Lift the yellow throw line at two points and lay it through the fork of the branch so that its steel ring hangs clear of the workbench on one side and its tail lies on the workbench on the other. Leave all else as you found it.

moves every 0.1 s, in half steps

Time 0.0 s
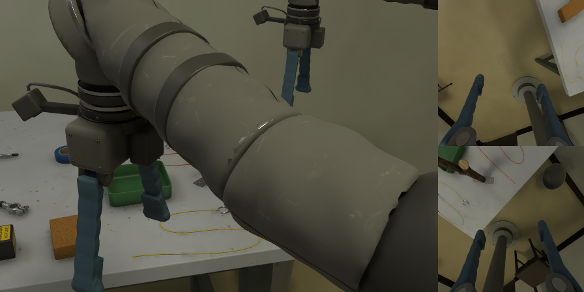C528 R542604502500600500539500592124e619548534 L476593364500600500539500592124e532545304

L500500500500500500494
L503504512500502500500
L507508530500506500484
L513518557500514500500
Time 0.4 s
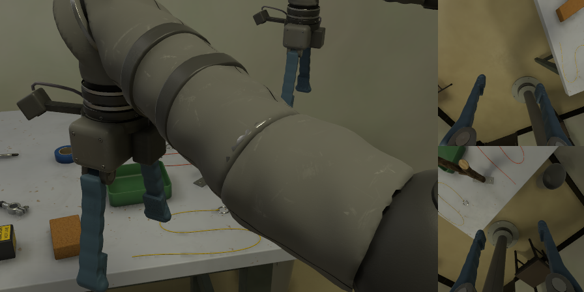C528 R542604502500600500539500592124e619548534 L477593367500600500541500591109e532545305

L518524583500520500479
L523532601500524500500
L525536613500526500489
L528542619500528500500
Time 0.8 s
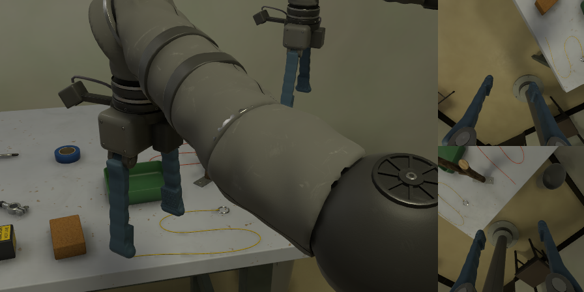C528 R542604502500600500539500592124e619548534 L481599384500600500554500584085e528548315

L526546621500528500490
L528548621500528500500e484538591
L526550619502528500491
L528552619502528502500
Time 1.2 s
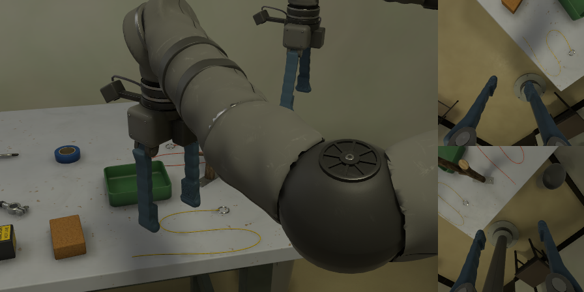C528 R542604502500600500539500592124e619548534 L486607405501600500567500574066e525553331

L525554617502528502492
L527558615500528502500
L525562613500526500493
L525566611502526500500
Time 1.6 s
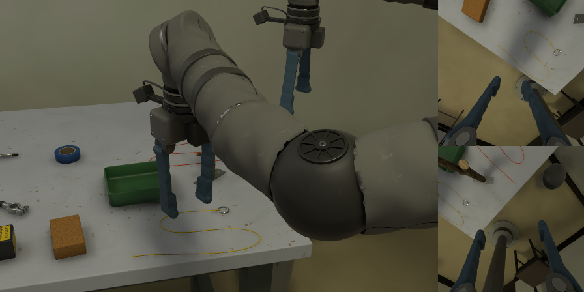C528 R542604502500600500539500592124e619548534 L490618425501600499578500562051e526560348

L523570609502524502496
L523572601502524502500
L520572593502522502500
L518564575502518502500
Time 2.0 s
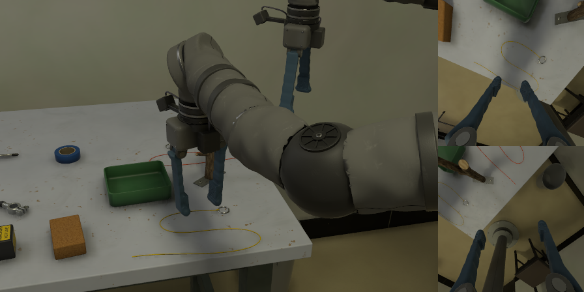C528 R542604502500600500539500592124e619548534 L494630442501600500586499550047e530566366

L513554557502514502500
L508536536
L503520518500504502500
hold
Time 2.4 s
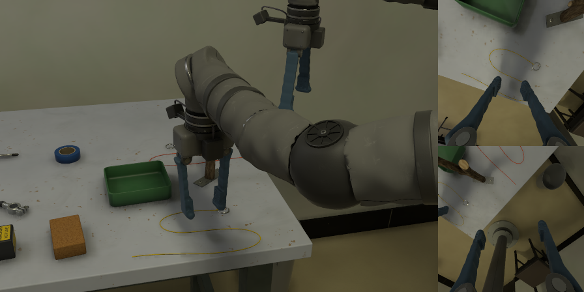C528 R542604502500600500539500592124e619548534 L496636448500600500589500546047e534569374

hold
hold
L498518500
L498536500
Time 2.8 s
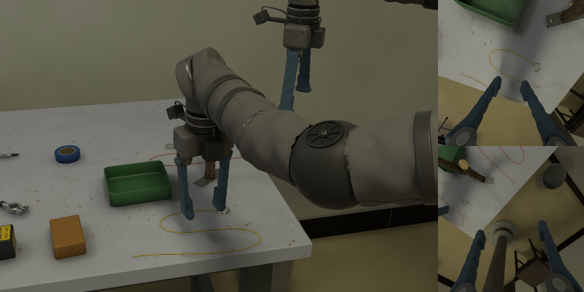C528 R542604502500600500539500592124e619548534 L496637448500600500589500546047e534569374

L500550500
L500552500
L500544500
L500534502
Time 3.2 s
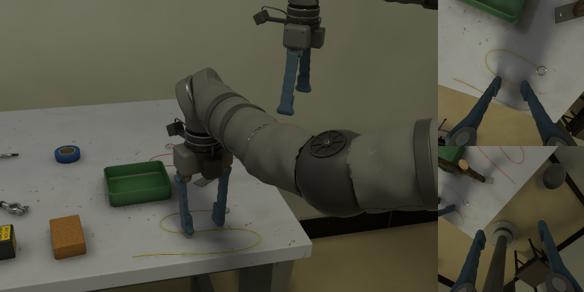C528 R542604502500600500539500592124e619548534 L495646448500600499589500546047e536573376

L500522500
L500514500500500500485
hold
L500510498500500500490
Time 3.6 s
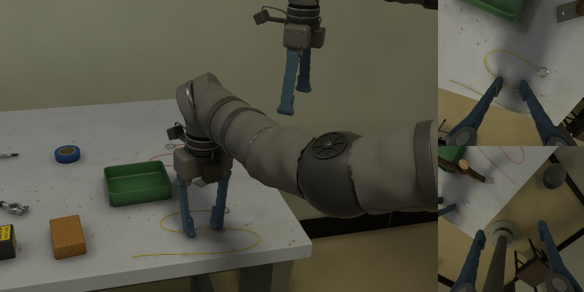C528 R542604502500600500539500592124e619548534 L495647448500600500589500546032e537574377

L502510498500500500490
L502510498500500500490
L500512498500500500490
L500514498500500500490
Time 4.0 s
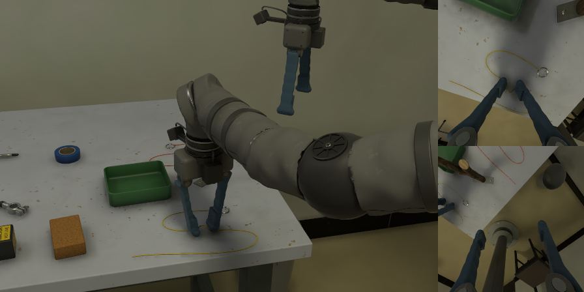C528 R542604502500600500539500592124e619548534 L496648449500600500589500546022e537574376

L500512498500500500490
L500512498500500500490
L500512496500500500490
L500512496500500500490
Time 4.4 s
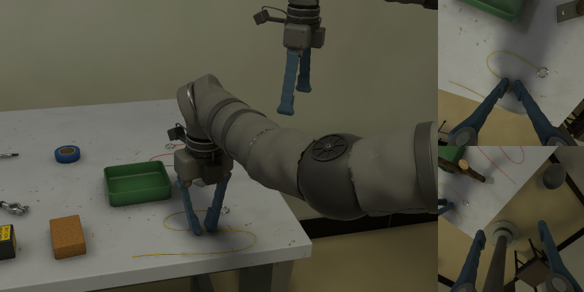C528 R542604502500600500539500592124e619548534 L495648449500600500589500546012e537574376

L500510496500500498494
L502510498500500498494
L502510498498500500494
L502510498498500500492
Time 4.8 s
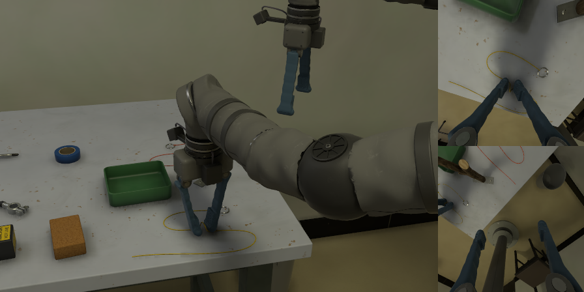C528 R542604502500600500539500592124e619548534 L495648449500600500589500546013e537574376

L502510498498500500493
hold
L500508498
hold
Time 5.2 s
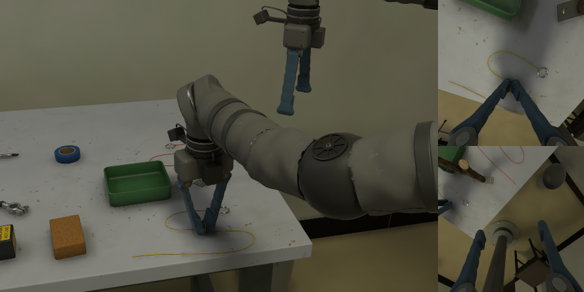C528 R542604502500600500539500592124e619548534 L496648449500600500589500546002e537574377

L500508498500500500495
hold
hold
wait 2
R489504488498512500493 L498494496
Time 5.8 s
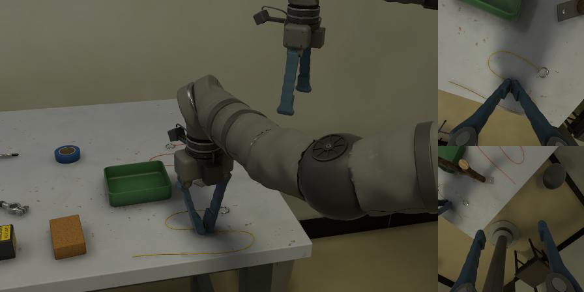C528 R542604502500600500539500592124e619548534 L496648449500600500589500545000e537574377

R477510477496528502482 L498480494502502498500
R462516462494544502500 L496462492502504498500
R452520454492556504471 L494446492504508498500
R445524446490564504500 L494438494504510498500
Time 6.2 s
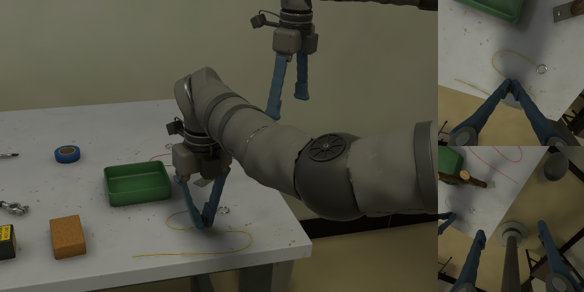C528 R537606497499600497558503581115e614548532 L495643448501600501590499544000e535572374

R443526445490568502469 L490438490504510498500
R443528443488568503500 L490438490506512496500
R443530443488568501490 L489438488506512496500
R443532443488568501500 L487440487506514496500
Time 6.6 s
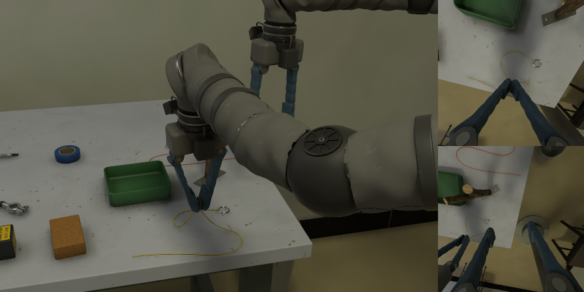C528 R528610489496600493583507555079e606549526 L494633446502600504592497538000e532568370

R441534441488568501491 L487438487506516496500
R443536443488568501500 L485440485508518496500
R443538443486566499491 L485442483508520496500
R443542443486566499500e462528456 L483444481510522496500
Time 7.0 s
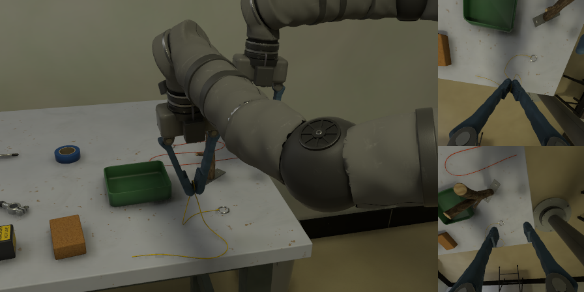C528 R517617477492599487599509511056e599551519 L491622443505600508596493527000e530564366

R441546443484566497493 L479446477512524495500
R443550443484568497500 L477450475514526495500
R443552445484566497496 L475454473516528495500
R452552450486558497500 L475460473516530497500
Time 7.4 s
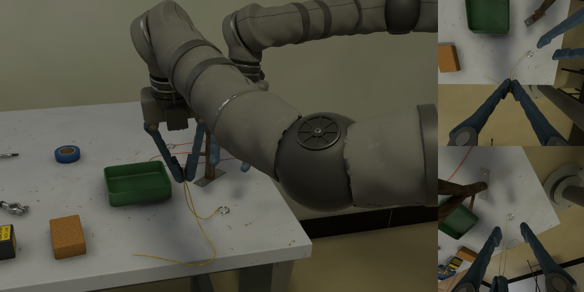C528 R507625468489598482596505471045e592556510 L487613439510598515599489512000e528561362

R458548458488548497500 L475468475514528497500
R468540467492536496500 L479478479512524497500
R477530477494526498500 L485486485510518500500
R485518487496516500500 L492492490
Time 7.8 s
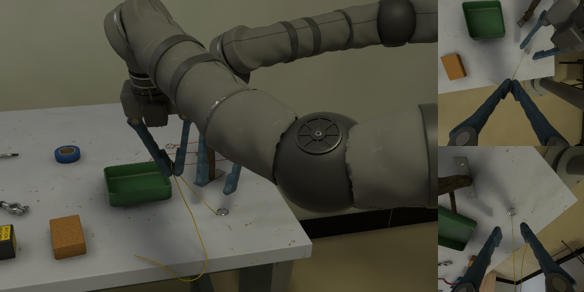C528 R501633461487597479586500448045e587560503 L483608435514597521599487495000e527560359

hold
L498498498500502500500
hold
L500500500
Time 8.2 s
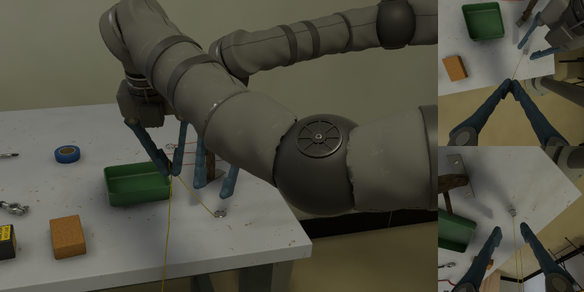C528 R500633461486597478584500445045e587560502 L483608435514597522599487493000e527560358

hold
hold
hold
hold
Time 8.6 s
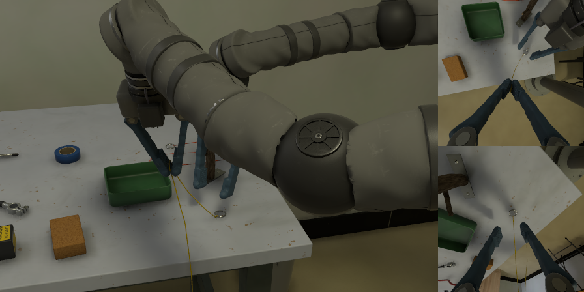C528 R500633461486597478584500445045e587560502 L483608435514597521599487493000e527560358

hold
hold
hold
hold
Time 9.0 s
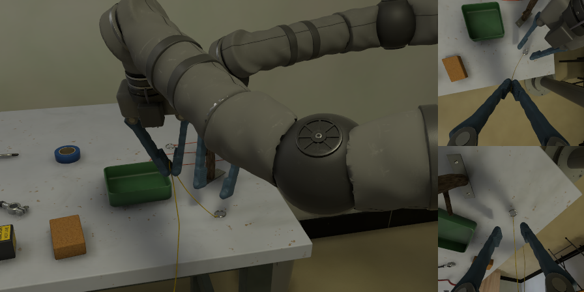C528 R500633461486597478584500445045e587560502 L483608435514597521599487493000e527560359

hold
hold
hold
hold
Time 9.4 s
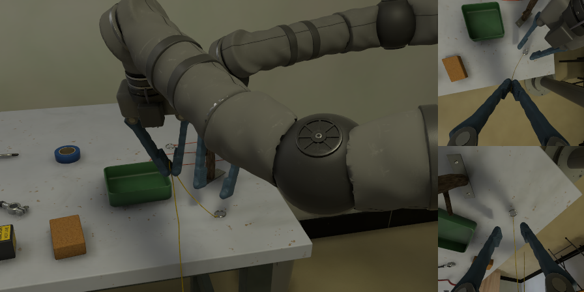C528 R500633461486597478584500445045e587560502 L483608435514597521599487493000e527560359

hold
hold
hold
hold
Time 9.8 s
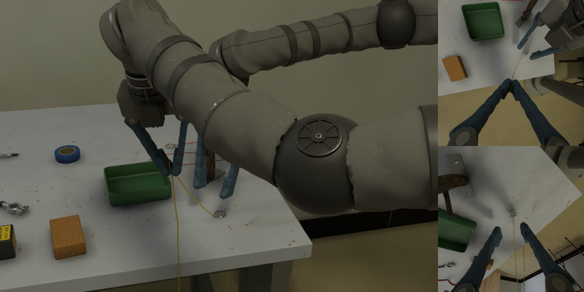C528 R500633461486597478584500445045e587560502 L483608435514597521599487493000e527560359

hold
hold
hold
hold
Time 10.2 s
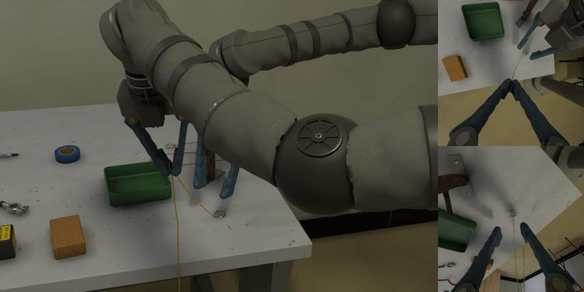C528 R500633461486597478584500445045e587560502 L483608435514597521599487493000e527560359

hold
hold
hold
hold
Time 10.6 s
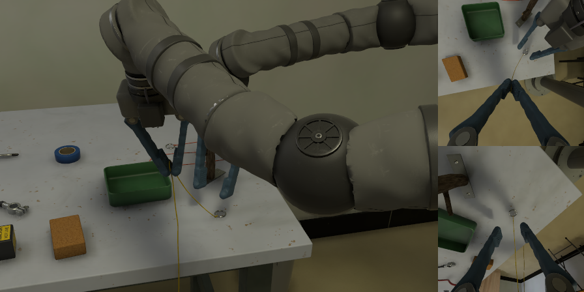C528 R500633461486597478584500445045e587560502 L483608435514597521599487493000e527560359

hold
hold
hold
hold
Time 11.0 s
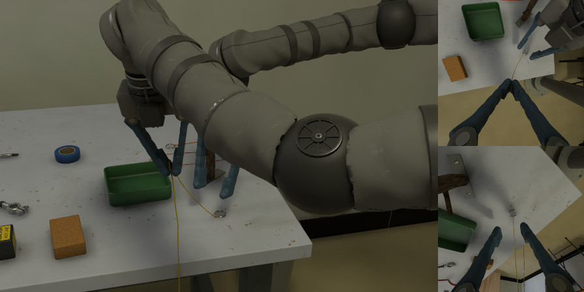C528 R500633461486597478584500445045e587560502 L483608435514597521599487493000e527560359

hold
hold
hold
hold
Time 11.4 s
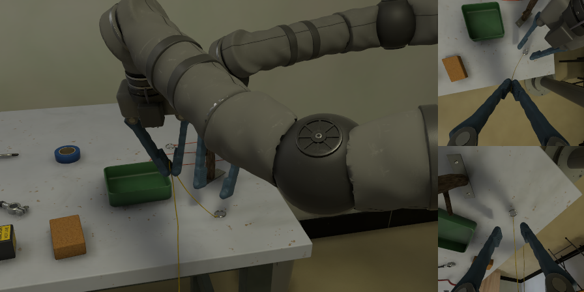C528 R500633461486597478584500445045e587560502 L483608435514597521599487493000e527560359

hold
hold
hold
hold
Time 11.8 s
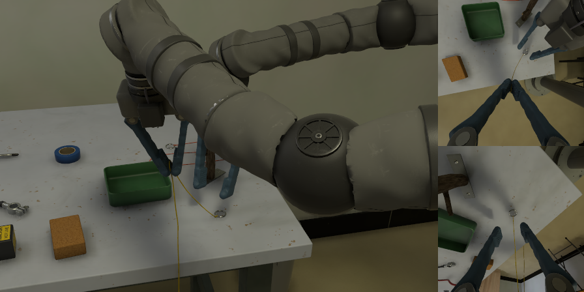C528 R500633461486597478584500445045e587560502 L483608435514597521599487493000e527560359

hold
hold
hold
hold
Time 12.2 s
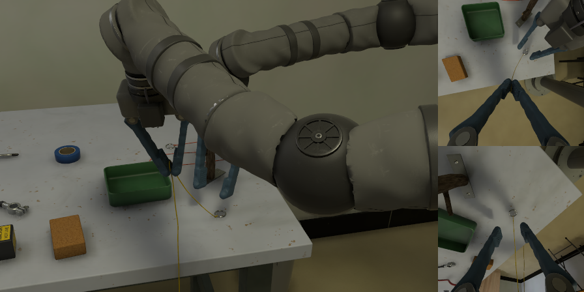C528 R500633461486597478584500445045e587560502 L483608435514597521599487493000e527560359

R498508490502500500497
R493518480502498502495
R491530472502498504500
R491538472502498504497
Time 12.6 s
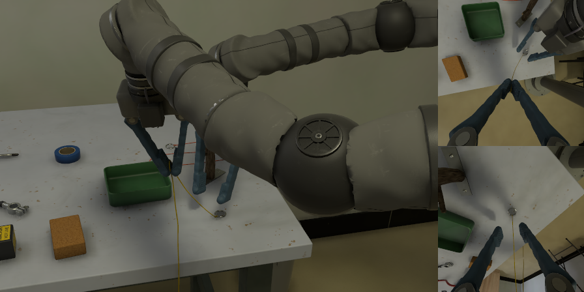C528 R499636458485597479584501446040e586562500 L483608435514597521599487493000e527560359

R493542478502500504500
R493538484
R498532492502500502500
R498522496
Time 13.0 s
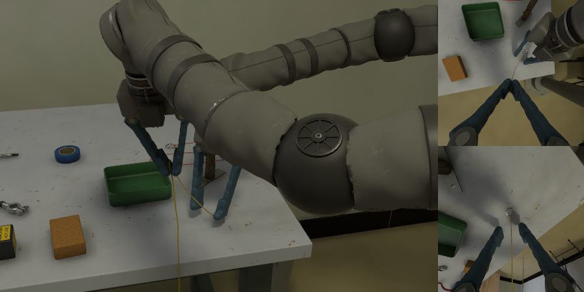C528 R498643455484597480584503446037e585565497 L483608435514597521599487493000e527560359

R500512498
hold
hold
R500500500500500500463
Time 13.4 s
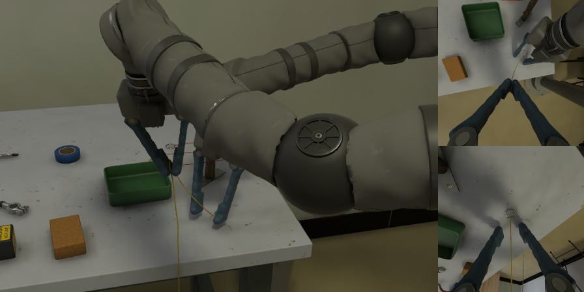C528 R498644455483597480584504446037e585566496 L483608435514597521599487493000e527560359

hold
hold
hold
hold
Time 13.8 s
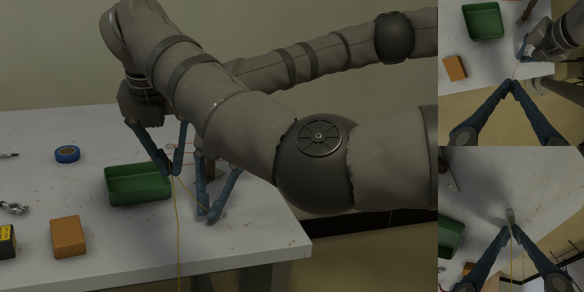C528 R498644455483597480584504446000e585566496 L483608435514597521599487493000e527560359

hold
R500498500
R500486502500496502500 L502490502
R500470506500492502500 L504478504
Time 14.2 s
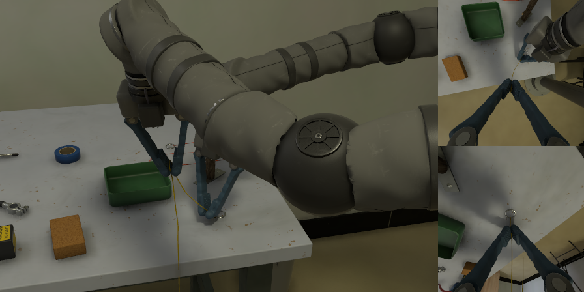C528 R498644455483597480584504446000e585566496 L483608435514597521599487493000e527560359

R502448510502488502500 L506462506
R503432514504484502500 L508450508502500502500
R505418518504478504500 L511440512
R505408524504474504500 L515430517502500504500
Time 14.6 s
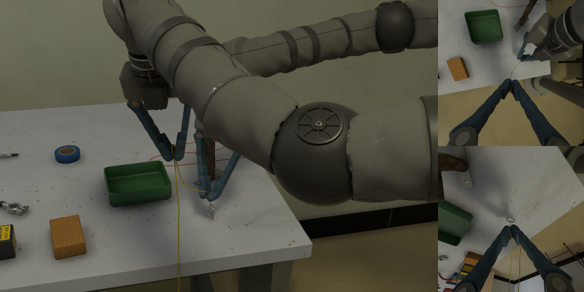C528 R498633457483597481589506455000e586561500 L484600436513597522599488493000e526556358

R507402530504472504500 L521426521
R508398534504470504500 L523424525502500504500
R510400538506470504500 L527426527502498504500
R510402546506468504500 L532428533502498506500
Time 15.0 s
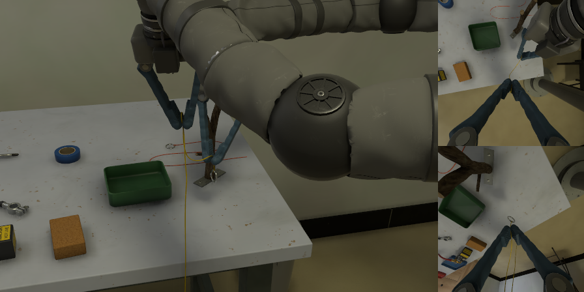C528 R499616462484597481595510471000e588552506 L488587440511597523599491493000e525550359

R510406550506466504500 L536428536502498506500
R513410557504466504500 L538432540502500508500
R513418559504466504500 L540436542504500508500
R513426563506468504500 L544442544504500508500
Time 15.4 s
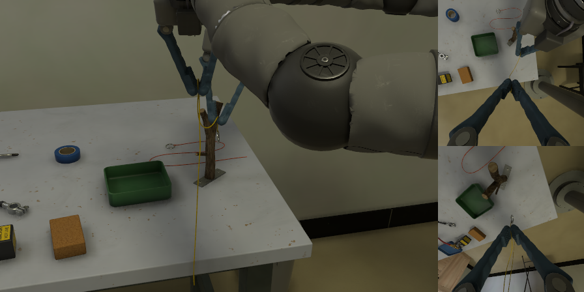C528 R502600472485597481599514491000e590545511 L494575447506597525600496494000e525543361

R513438559506472502500 L542452542504500506500
R512450553504476502500 L536460538504500506500
R510464542504480502500 L529472531
R507474532502486502500 L521480523502498504500
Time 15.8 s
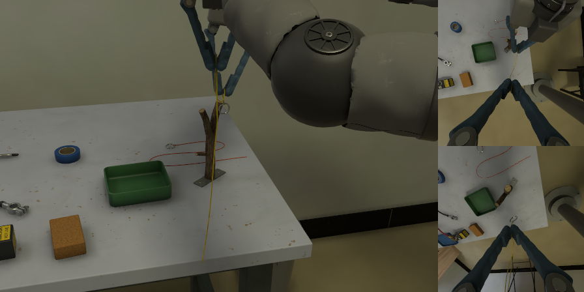C528 R504590481486597481599516507000e593540514 L501567453502596527600500494000e526539364

R505486520502492500500 L515488513
hold
hold
hold
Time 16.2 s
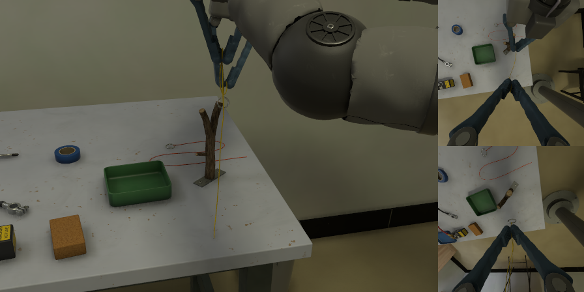C528 R504589484486597481598516510000e593539515 L503566455501596528600501495000e526538365

hold
hold
hold
hold
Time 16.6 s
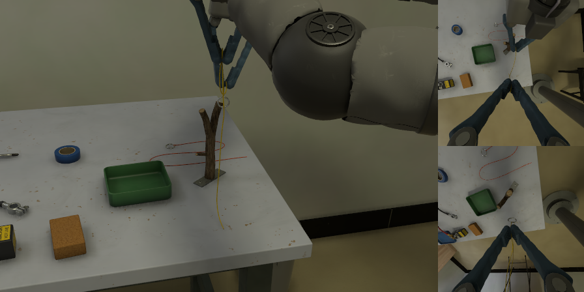C528 R504589484487597481598516510000e593539515 L503566455501596528600501495000e526538365

hold
hold
hold
hold
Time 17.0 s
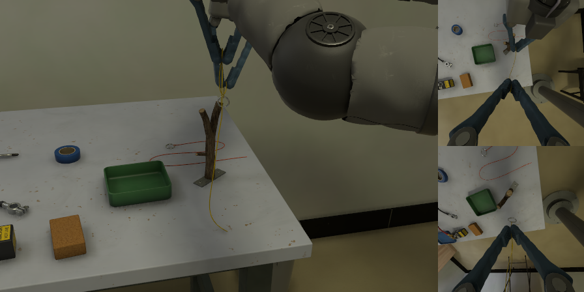C528 R504589484487597481598516510000e593539515 L503566455501596528600501495000e526538365

hold
hold
hold
hold
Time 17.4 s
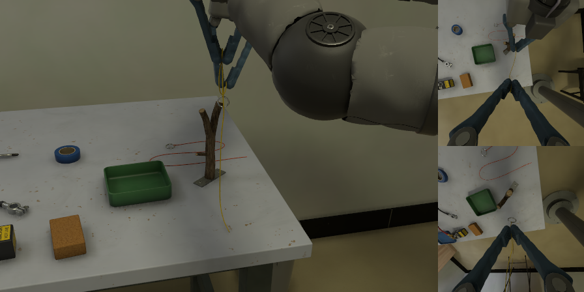C528 R504589484487597481598516510000e593539515 L503566455501596528600501495000e526538365

hold
hold
hold
hold
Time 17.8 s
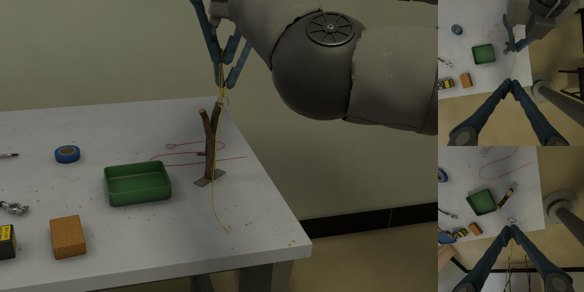C528 R504589484487597481598516510000e593539515 L503566455501596528600501495000e526538365

hold
hold
hold
hold
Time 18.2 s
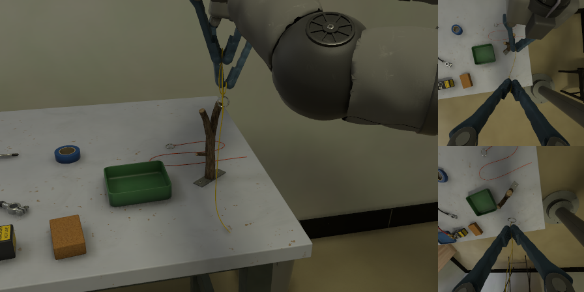C528 R504589484487597481598516510000e593539515 L503566455501596528600501495000e526538365

hold
hold
hold
hold
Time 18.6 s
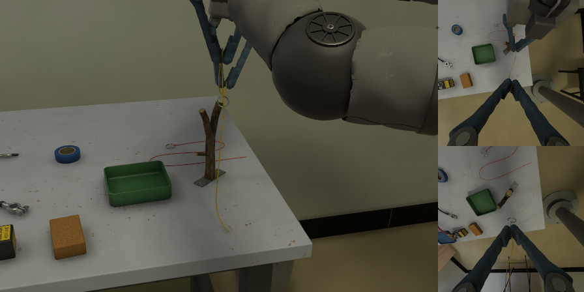C528 R504589484487597481598516510000e593539515 L503566455501596528600501495000e526538365

hold
hold
hold
hold
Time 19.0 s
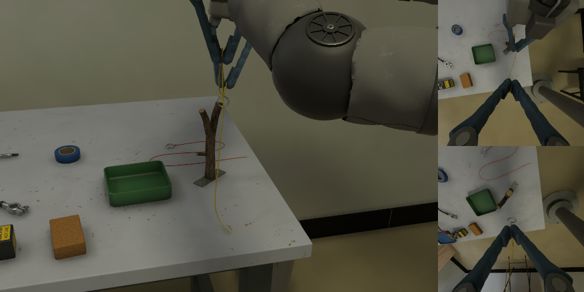C528 R504589484487597481598516510000e593539515 L503566455501596528600501495000e526538365

hold
hold
hold
hold
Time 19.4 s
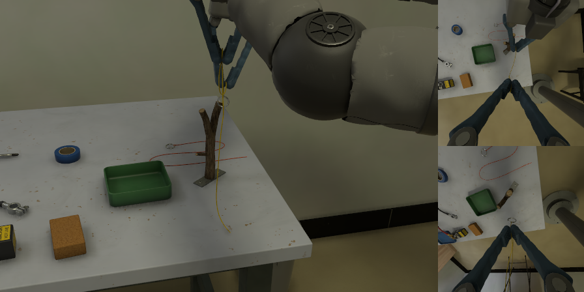C528 R504589484487597481598516510000e593539515 L503566455501596528600501495000e526538365

hold
hold
hold
hold
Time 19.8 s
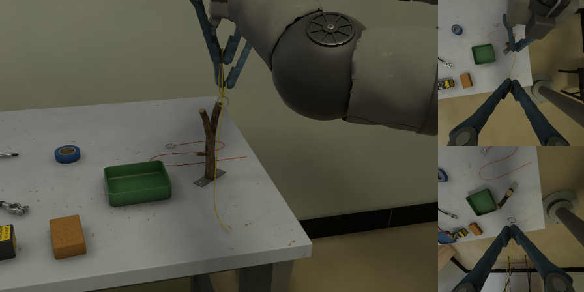C528 R504589484487597481598516510000e593539515 L503566455501596528600501495000e526538365

hold
hold
hold
hold
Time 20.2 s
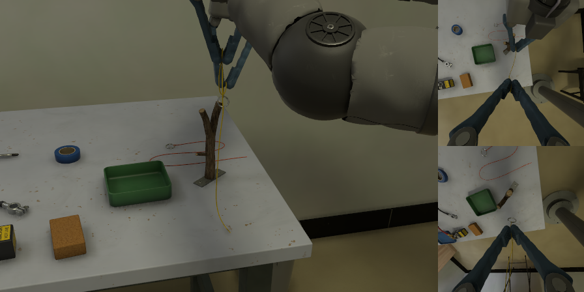C528 R504589484487597481598516510000e593539515 L503566455501596528600501495000e526538365

hold
hold
hold
R498496504502498500500 L500520506
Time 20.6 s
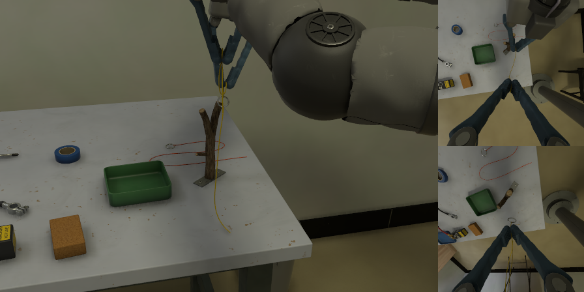C528 R504589484487597481598516510000e593539515 L503566455501596528600501495000e526538365

R494494508504494502500 L503542512e502536508
R491490514506490502500 L505574520
R489488523508488502500 L505592526
R485484531510484504500 L507610532
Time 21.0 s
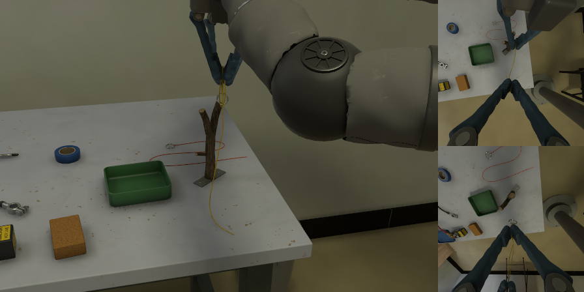C528 R503587486487598483597516516000e592538513 L503576458501596528600500495000e526545366

R480482539512478503500 L510616540
R474484551516472505500 L514614543
R467488562520468505500 L516604547
R463498572524464505500 L518582547
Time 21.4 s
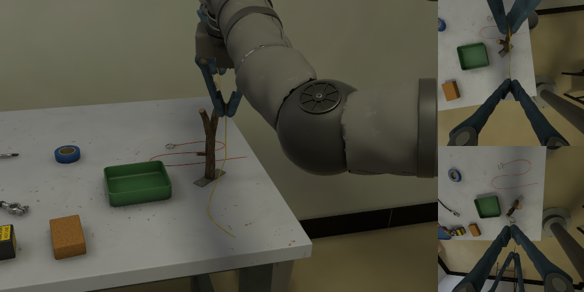C528 R499585494486599490593516532000e590536510 L505596465501596527600500495000e529557371

R461512574526462505500 L518562545
R465546568524464503500 L518552535
R473578555520470503500 L517552527
R482602535516478499500 L513552515
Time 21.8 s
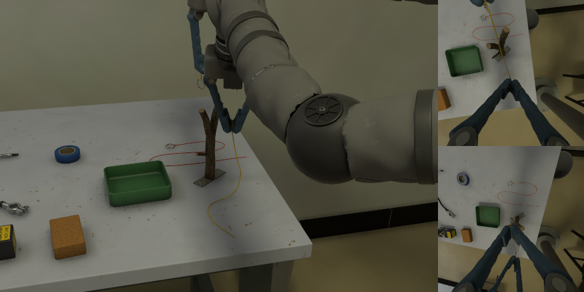C528 R493590506486599500584512553000e585538503 L509606472501596527600500495000e533563376

R489606519510486500500 L510548510
R496600506506492498500 L508542502
R500592500504494498500 L506538498
R502584496 L504534496
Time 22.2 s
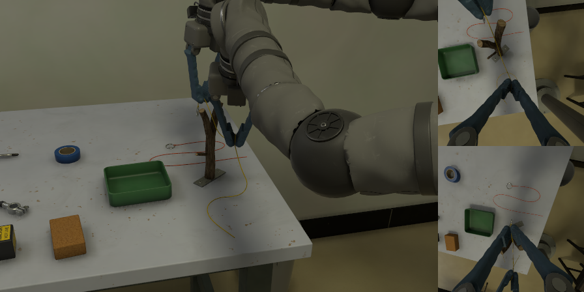C528 R492608508488599503580508559000e584547501 L510614473501596528600501495000e534567376

R502578494502498498500 L504530496
R504570494500500498500 L504526496
R504558494 L504522496
R502538496 L502516496
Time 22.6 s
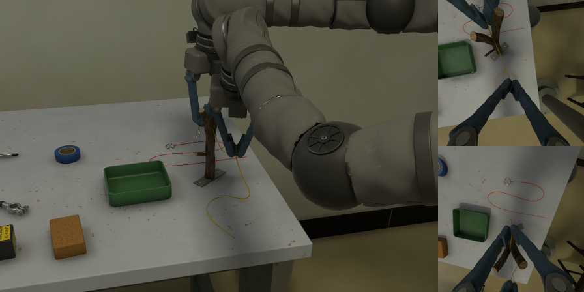C528 R493621507489599504580507560000e583553498 L511619472501596528600501495000e535570375

hold
hold
hold
hold
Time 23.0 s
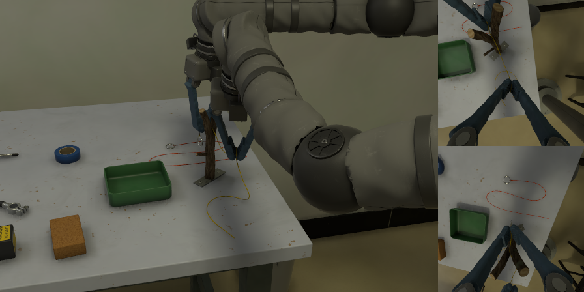C528 R493623507489599504580507560000e583554498 L511620472501596528600501495000e535571375

hold
hold
hold
hold
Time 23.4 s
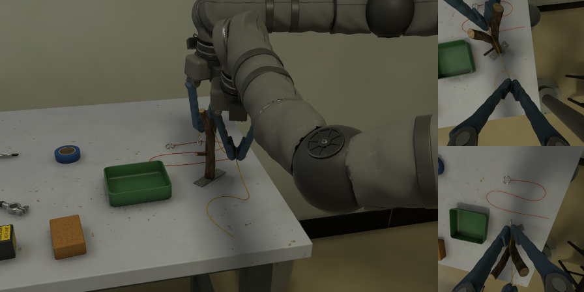C528 R493623507489599504580507560000e583554498 L511620472501596528600501495000e535571375

hold
hold
R500500500500500500536
hold
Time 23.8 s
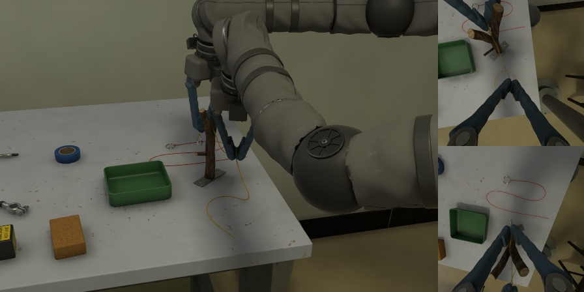C528 R493623507489599504580507560000e583554498 L511620472501596528600501495000e535571375

hold
hold
hold
hold
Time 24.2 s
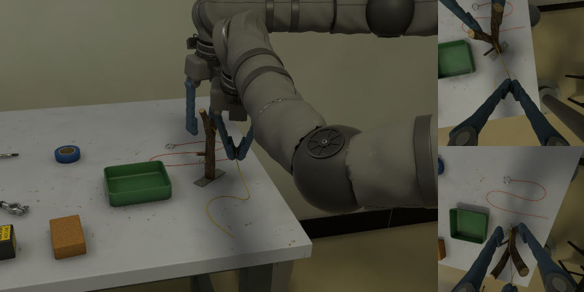C528 R493623507489599504580507560036e583554498 L511620472501596528600501495000e535571375

hold
R498498502 L502508498
R492496508500500504508 L504522494
R487488519502500506500 L505544488
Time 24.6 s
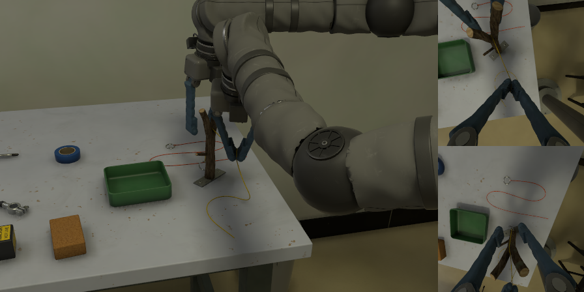C528 R492622507488599504580507560036e583554498 L511621471501596528600501495000e535571374

R487480531502500510519 L507564486
R492466542502500508500 L505580488
R502456552502500506518e515474531 L502586494
R515448557500500500500 L498582504
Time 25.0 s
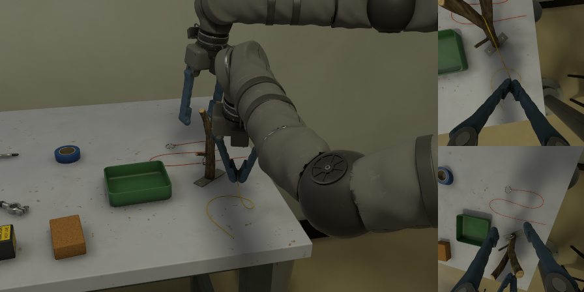C528 R491618514484599505580510560065e585552501 L512633469501596528600500495000e537578372

R525448557500500496505 L496570510
R530454549498500494500 L493552514
R528462537498500494500 L493538514
R519476525 L494522510
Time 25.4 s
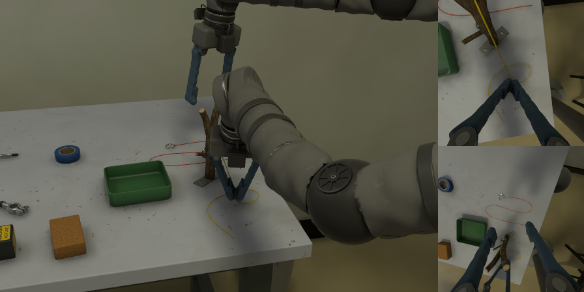C528 R496609522486599504580509560070e587547506 L511643471501596528600500495000e540582376

L496512506500500502500
R502496504
hold
hold
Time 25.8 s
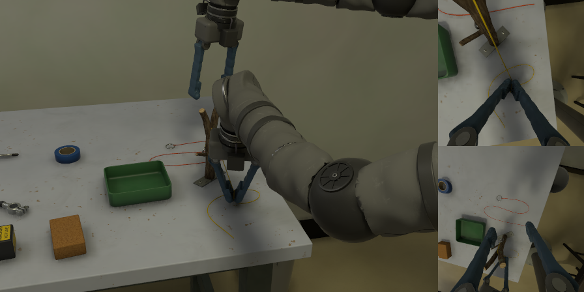C528 R497608524487599504580508560070e587546506 L511645472501596528600501495000e541582377

hold
hold
hold
hold
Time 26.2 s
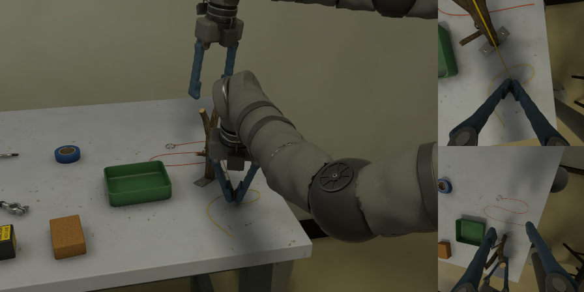C528 R497608524487599504580508560070e587546506 L511645472501596528600501495000e541582376

hold
hold
hold
hold
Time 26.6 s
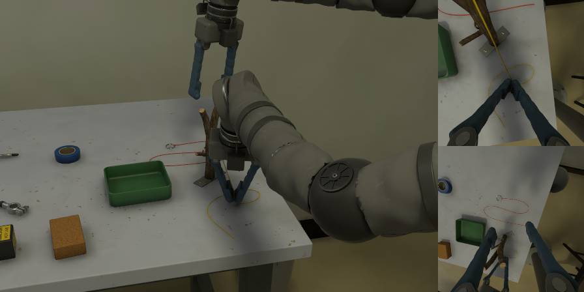C528 R497608524487599504580508560070e587546506 L511645472501596528600501495000e541582376

hold
L500500500500500500540
L500500500500500500540
L500500500500500500540
L500500500500500500540
L500500500500500500537
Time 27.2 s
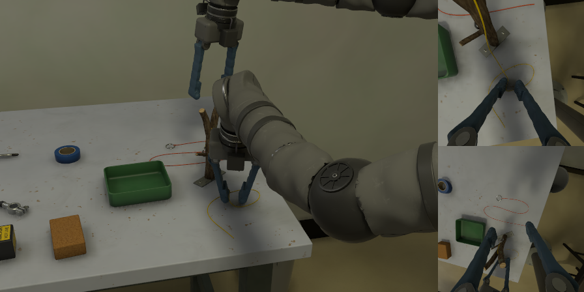C528 R497608524487599504580508560070e587546506 L511645472501596528600501495032e541582376

hold
L500496498500500500504
L502480496
L506460490500500500508
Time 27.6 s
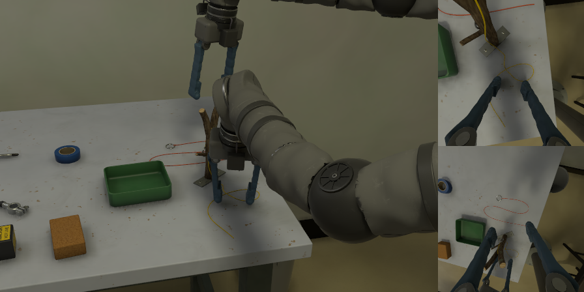C528 R497608524487599504580508560070e587546506 L511644472500596528600501495048e541582376

L509430484
L511410475500500500509
L513398471
L517400469500500498505
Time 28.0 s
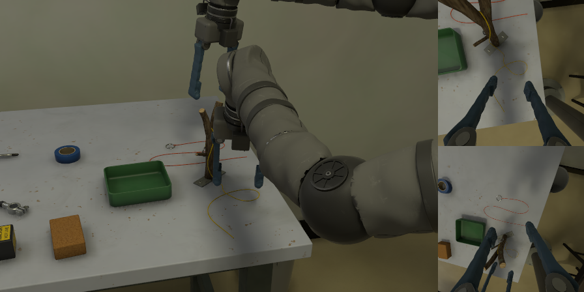C528 R497608524487599504580508560070e587546506 L512630468500596528600502495065e536578371

L515414473
L511436479
L505462488
L504482496
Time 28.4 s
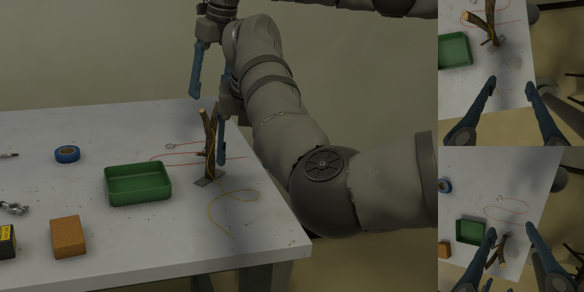C528 R497608524487599504580508560070e587546506 L514619465500596528600501495070e533573366

hold
hold
hold
hold
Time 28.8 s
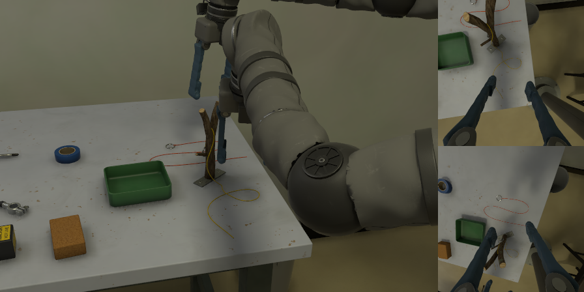C528 R497608524487599504580508560070e587546506 L515617464501596528600501495070e532572366

hold
hold
hold
hold
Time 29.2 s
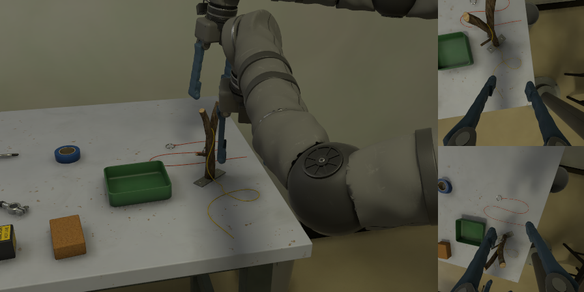C528 R497608524487599504580508560070e587546506 L515617464501596528600501495070e532572367

done
